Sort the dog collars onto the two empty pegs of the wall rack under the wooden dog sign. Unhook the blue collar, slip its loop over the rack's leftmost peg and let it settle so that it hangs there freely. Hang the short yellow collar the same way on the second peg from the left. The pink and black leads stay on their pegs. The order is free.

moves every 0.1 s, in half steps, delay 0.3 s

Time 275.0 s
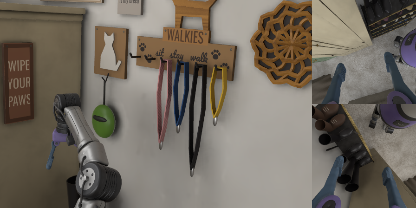C512 R433627552500600500400500491100e468610491 L301624537522590537569513429100e252629470

hold
R500500500500528500500
R500500500500572500500e500500500
R500500500500600500500e501502503
R502500501500608500500e502500501
R500500500500608500500e500500500
R498500499500608500500e500500500
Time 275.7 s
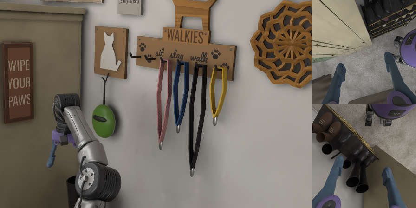C512 R433627552500600500403500526100e467610490 L301624537522590537569513429100e252629470

R500500500500608500500e500500500
R500500500500608500500e500500500
R500500500500608500500e502500501
R500500500500610500500e502500501
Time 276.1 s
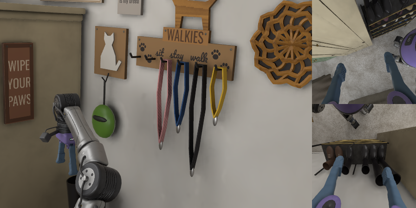C512 R433627552500600500453500589100e467610491 L301624537522590537569513429100e252629470

R500500500500608500500e500500500
R500500500500608500500e501502498
R507496498506582502500e510504495
R518488495512542502495e527508488
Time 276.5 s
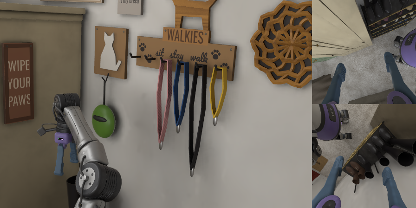C512 R433627552500600500533500594100e468610491 L301624537522590537569513429100e252628470

R534480492520518502500e544512481
R545474492527514500493e557516474
R549470491531516502500e561522474
R549468491533518502496e559526475
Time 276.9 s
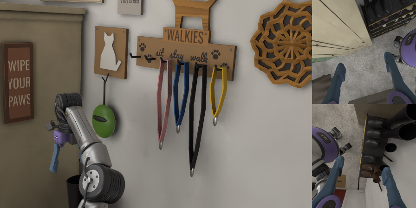C512 R436626552500600506574496567095e470611489 L301624537522590537569512429100e252629471

R552466490534518500500e556528478
R552466490534518500496e551528479
R552468490534518500500e547530484
R552468490534516500497e545534492
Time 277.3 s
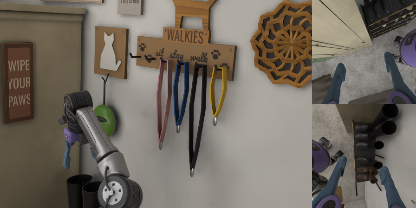C512 R446619550501595530582483554087e483615484 L301624537522590537569513429100e252629470

R552468490531516502500e540534494
R552468490531518502496e536532493
R552466490534518500500e533530494
R552466490534518500496e532530494
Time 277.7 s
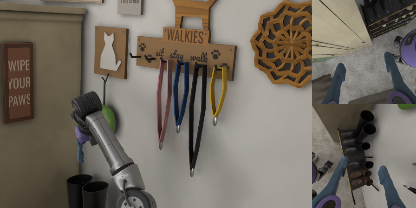C512 R458612547505585553588472537080e494622481 L301624537522590537569513429100e252629470

R552468490532518500500e527530494
R552466490532518500497e525530494
R552466490533518502500e525530494
R552466488533518502496e523530495
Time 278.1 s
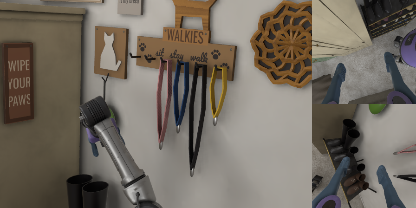C512 R470604545513569571593466516072e502629479 L301624537522590537569513429100e252629470

R552466488534518500500e521530501
R551466487532518500496e519530506
R552466488532518500500e518530510
R552466488534518500497e517532512
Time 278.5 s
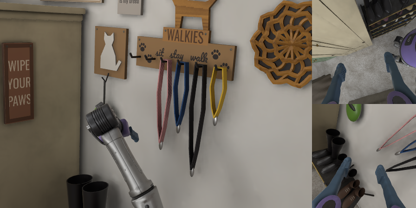C512 R481597543522550584594466495065e507636478 L301624537522590537569513429100e252629470

R552466488534518500500e515532513
R553464486534518500496e512530514
R553464486533518502500e512530514
R551466485533518502496e511528510
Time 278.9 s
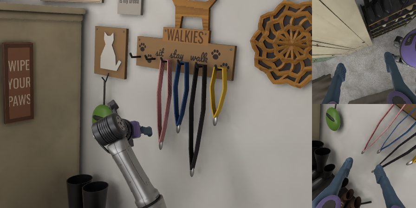C512 R493589540534528590592471474058e511643480 L301624537522590537569513429100e252629470

R554466484534518500500
R554466484534518500497
R552466483534518500500
R551466485532518500500
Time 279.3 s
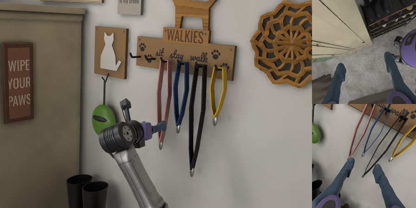C512 R504581537546506589588481456051e514649483 L301624537522590537569513429100e252629470

R544470487529516501500
R535478490523512501500
R521486492515508501500
R509494497506504500497
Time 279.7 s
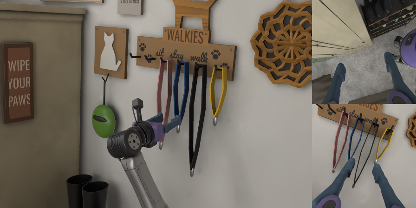C512 R516574533557486581581494442048e516654482 L301624537522590537569513429100e252629470

hold
hold
hold
hold
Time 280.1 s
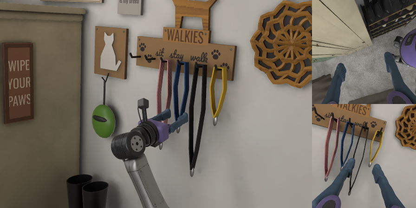C512 R520571532561479576578500438048e517656481 L301624537522590537569513429100e252629470

hold
R518496508
R538494519
R558492529
R573490534500502500500
R580488539
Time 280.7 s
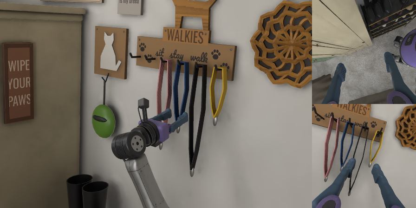C512 R521571533561479576578500438045e517656481 L301624537522590537569513429100e252629470

R579488541501502498500
R572490545
R562494548e494488504
R546496545e494488506
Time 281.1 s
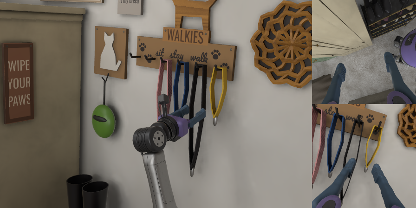C512 R536569541562480576578500437045e517657483 L301624537522590537569513429100e252629470

R534498537
R527500534
R522500528
R512500514
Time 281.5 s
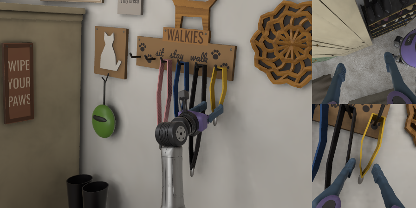C512 R550567551562479576577500437045e515655484 L301624537522590537569513429100e252629470

hold
hold
R500500500500502500476
hold
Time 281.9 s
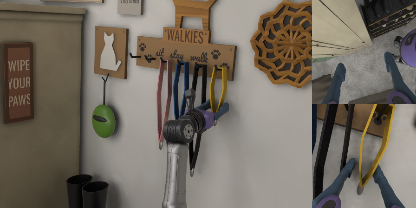C512 R555567557562479576577500437045e514654487 L301624538522590537569513429100e252629470

hold
hold
hold
hold
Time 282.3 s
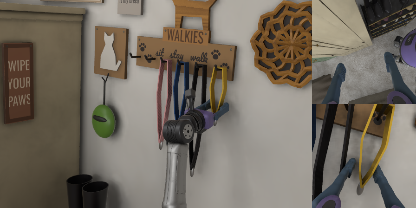C512 R555567556563479575577500436039e514654487 L301624537522590537569513429100e252629470

hold
R500500500499500502492
hold
hold
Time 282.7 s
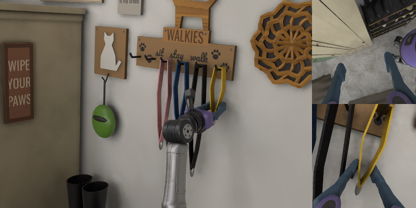C512 R555567556563479575577499436025e514654487 L301624537522590537569513429100e252629470

R500500500500498500504
hold
hold
R501478498
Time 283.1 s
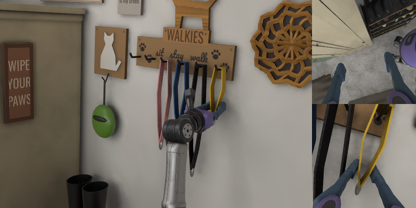C512 R554567556563480575577500436024e514653487 L301624537522590537569513429100e252629470

R497458495
R483460482
R469474465503502499500
R457486450
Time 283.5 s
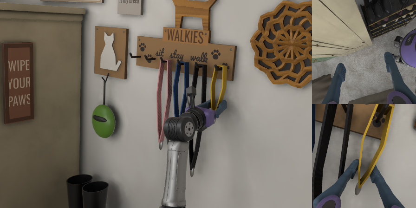C512 R555564556562480576577500437024e513652487 L302624537522590537569513429100e252629470

R447496445
R438500469
R434500503
R428500540e489486513
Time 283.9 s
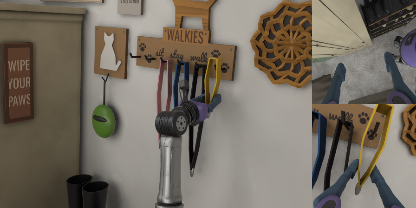C512 R547559548562478575577500436024e512648487 L301624537522590537569513429100e252629470

R424500564e482478522
R420498571e475474530
R419500573
R419500574
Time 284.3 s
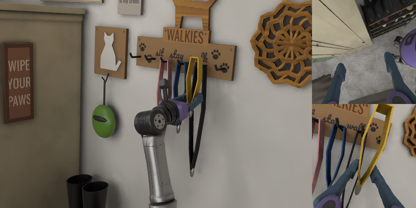C512 R532559550563479575577500436024e512648487 L301624537522590537569513429100e252629470

R419500573
R420500571
R420500571
R421500573
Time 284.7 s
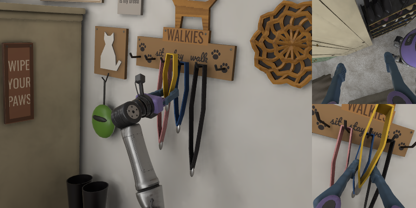C512 R514559566563479575577500436024e505642495 L301624537522590537569513429100e252629470

R425500568e449470534
R436500555e456468517
R453498539e465474510
R477498520
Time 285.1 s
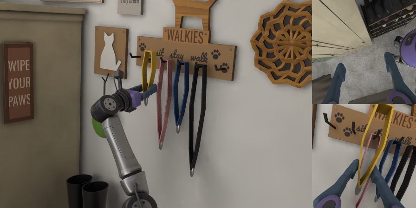C512 R497559582563479575577500436024e495637504 L301624537522590537569513429100e252629470

R494500506
hold
hold
R512498514
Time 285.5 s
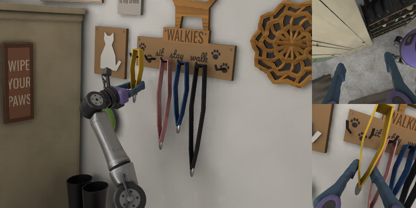C512 R488559589563479575577500436024e487631507 L301624537522590537569513429100e252629471

R525498531e492494504
R534500543e489490501
R537500542
R534502538
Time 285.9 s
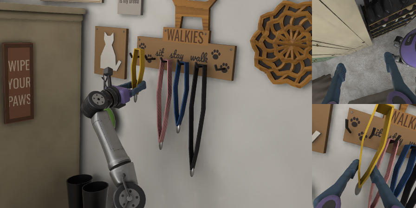C512 R490559592563479575577500436024e487631508 L301624537522590537569513429100e252629471

R530508537
R520518523
R509530511
R504532501
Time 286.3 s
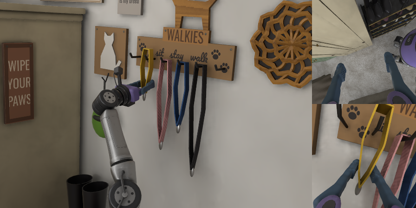C512 R498559601563479575577500436024e484630509 L301624537522590537569513429100e252629470

R502528501
R500518500
hold
hold
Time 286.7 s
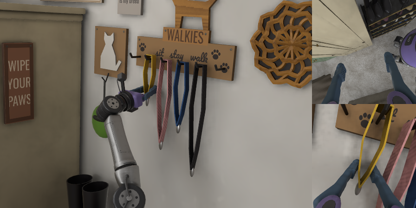C512 R500565603562478575577500436024e487634510 L301624537522590537569513429100e252629470

hold
R500500500500500500521
hold
hold
hold
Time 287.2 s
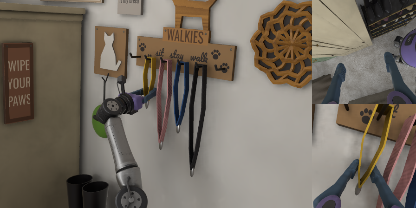C512 R500567603562478575577500436024e489635510 L301624537522590537569513429100e252629471

hold
hold
hold
hold
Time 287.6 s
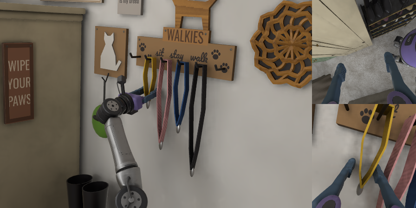C512 R500567603562479575577500436045e489635510 L301624537522590537569513429100e252629471

R488500486
R473500468
R457498450
R453500438
R462504431
R480510426
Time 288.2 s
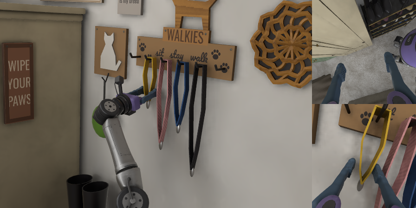C512 R497567600562478575577500436045e490635508 L301624538522590537569513429100e252629471

R512518426e543514459
R540524429497500501500
R558528433
R563530436
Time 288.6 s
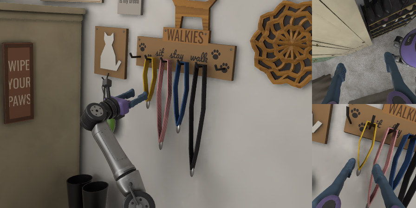C512 R489568585562478575577500436045e496636503 L301624537522590537569512429100e252629471

R562528440
R559526442
R547522454
R533516469
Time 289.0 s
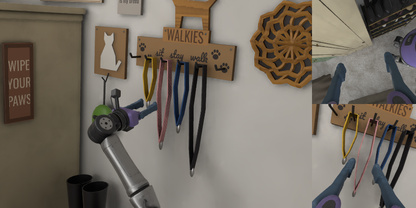C512 R500574570562479575577500436045e507644494 L301624537522590537569513429100e252629470

R516506484
hold
R500500500
hold
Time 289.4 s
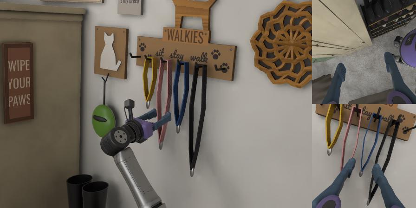C512 R510579560562479575577500436045e514653487 L301624537522590537569513429100e252629470

hold
R500500500
R508500509
R521500526
R538500544
R550500559
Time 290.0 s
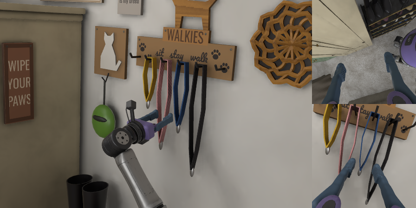C512 R511579559562479575577500436045e514654487 L301624537522590537569513429100e252629470

R550502560e495496509
R544502552
R535498541
R527500534
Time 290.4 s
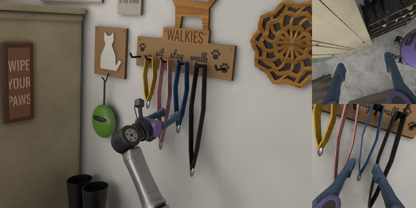C512 R518579568563479575577500436045e514654489 L301624537522590537569513429100e252629470

R518500523
R510500509
hold
hold
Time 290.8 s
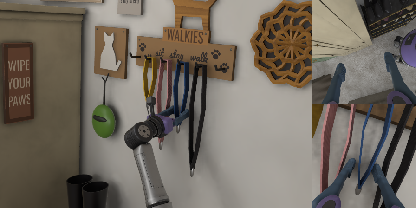C512 R526579578562479575577500436045e513653491 L301624537522590537569513429100e252629470

R498500499500500500475
hold
hold
hold
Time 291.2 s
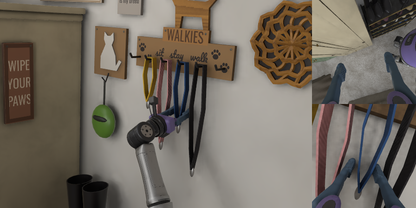C512 R528579579562479575577500436045e512653491 L301624537522590537569513429100e252629470

hold
hold
hold
R500502500500500500495
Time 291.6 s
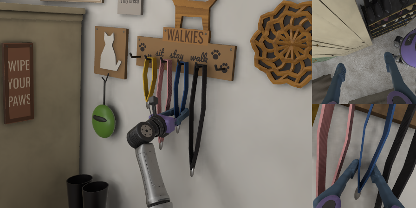C512 R527579579562479575577500436026e512653491 L301624537522590537569513429100e252629470

hold
hold
hold
hold
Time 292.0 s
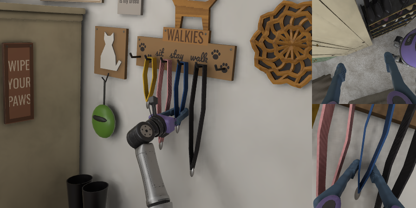C512 R527579579562479575577500436023e512653491 L301624537522590537569513429100e252629471

R502480501
R500462500
R486460485
R474472470
R462484454
R450494446
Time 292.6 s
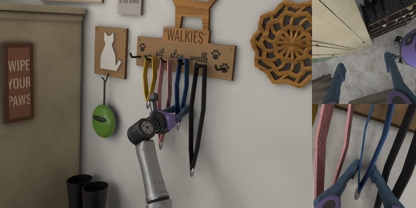C512 R528575579562479575577500436022e511650492 L301624538522590537569513429100e252629470

R444498460e500492487
R441500487
R436500523
R430500553499500502500
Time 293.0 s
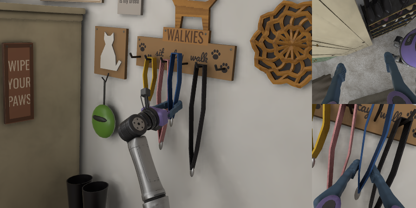C512 R519571570562479575577500436022e511649491 L301624537522590537569513429100e252629470

R428500567
R424500570
R425500568
R425500568e446466541
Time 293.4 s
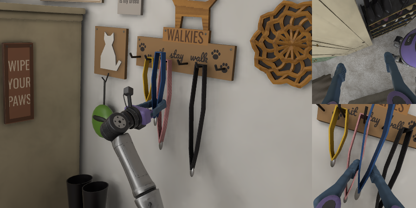C512 R506571573563479575577500436022e506644494 L301624537522590537569513429100e252629471

R426500566
R429500563
R443500553e449476527
R458500539e460476512
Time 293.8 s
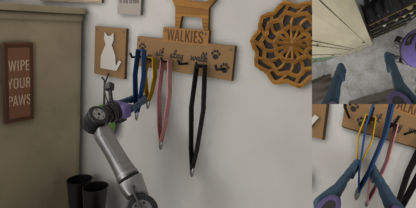C512 R489571588563480575577500436022e495636504 L301624537522590537569513429100e252629471

R477498518e480484504
hold
hold
hold
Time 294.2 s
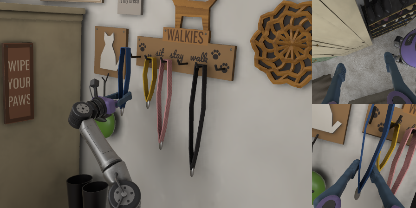C512 R476571600563479575577500436022e484631510 L301624538522590537569513429100e252629470

R514498515
R526498530
R533500540
R534502543e489500507
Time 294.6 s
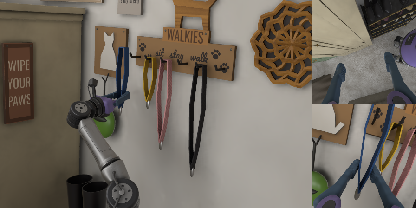C512 R475571601563480575577500436022e483630510 L301624537522590537569513429100e252629470

R532504538e489496503
R527506532e492500504
R518518521
R509530511
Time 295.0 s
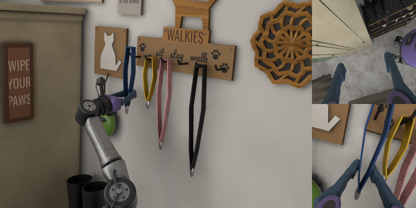C512 R482571609563480575577500436022e481631513 L301624538522590537569513429100e252629470

R503532503
R500528500
R501516498
hold
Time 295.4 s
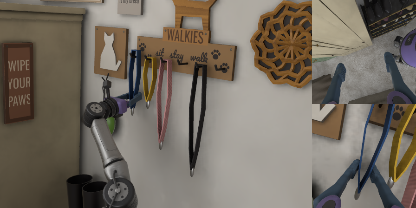C512 R486575614563479575577500436022e482632513 L301624537522590537569513429100e252629470

hold
R500500500500500500523
hold
hold
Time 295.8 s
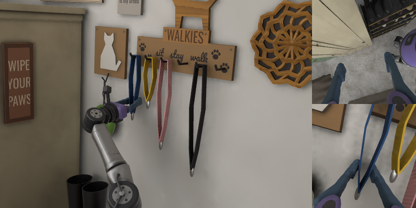C512 R486579614563479575577500436022e484634513 L301624537522590537569513429100e252629470

hold
R497500497
R486500485
R473500468
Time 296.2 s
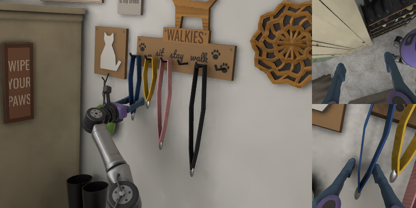C512 R486579614562479575577500436045e484634513 L301624537522590537569513429100e252629471

R459500451
R448504439500500500518
R444508433
R443512431500502500532
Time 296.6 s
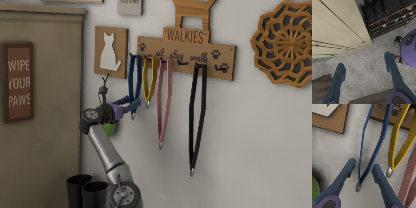C512 R482579609562479575577500436045e485634512 L301624537522590537569513429100e252629471

R441516430e503486478
R443516435499500502512
R454514447
R466510462
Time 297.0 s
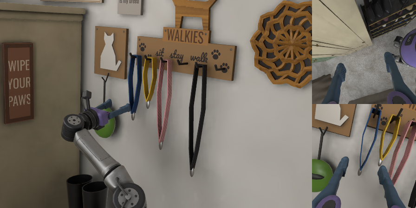C512 R470581594562479575577500436080e488632508 L301624537522590537569513429100e252629471

R483506480
R496502494
hold
hold
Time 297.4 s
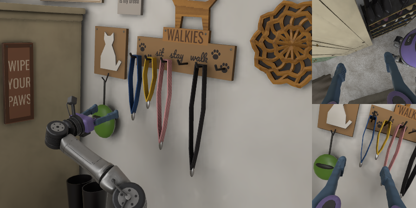C512 R461584583562479575577500436090e488630504 L301624537522590537569513429100e252629471

hold
hold
hold
hold
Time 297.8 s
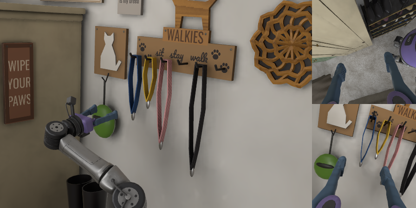C512 R461584583563479575577501436090e488630504 L301624537522590537569513429100e252629471

hold
hold
hold
hold
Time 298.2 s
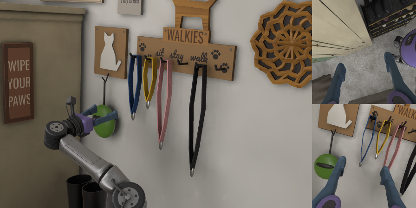C512 R461584583563479575577500436090e488630504 L301624537522590537569513429100e252629471

done
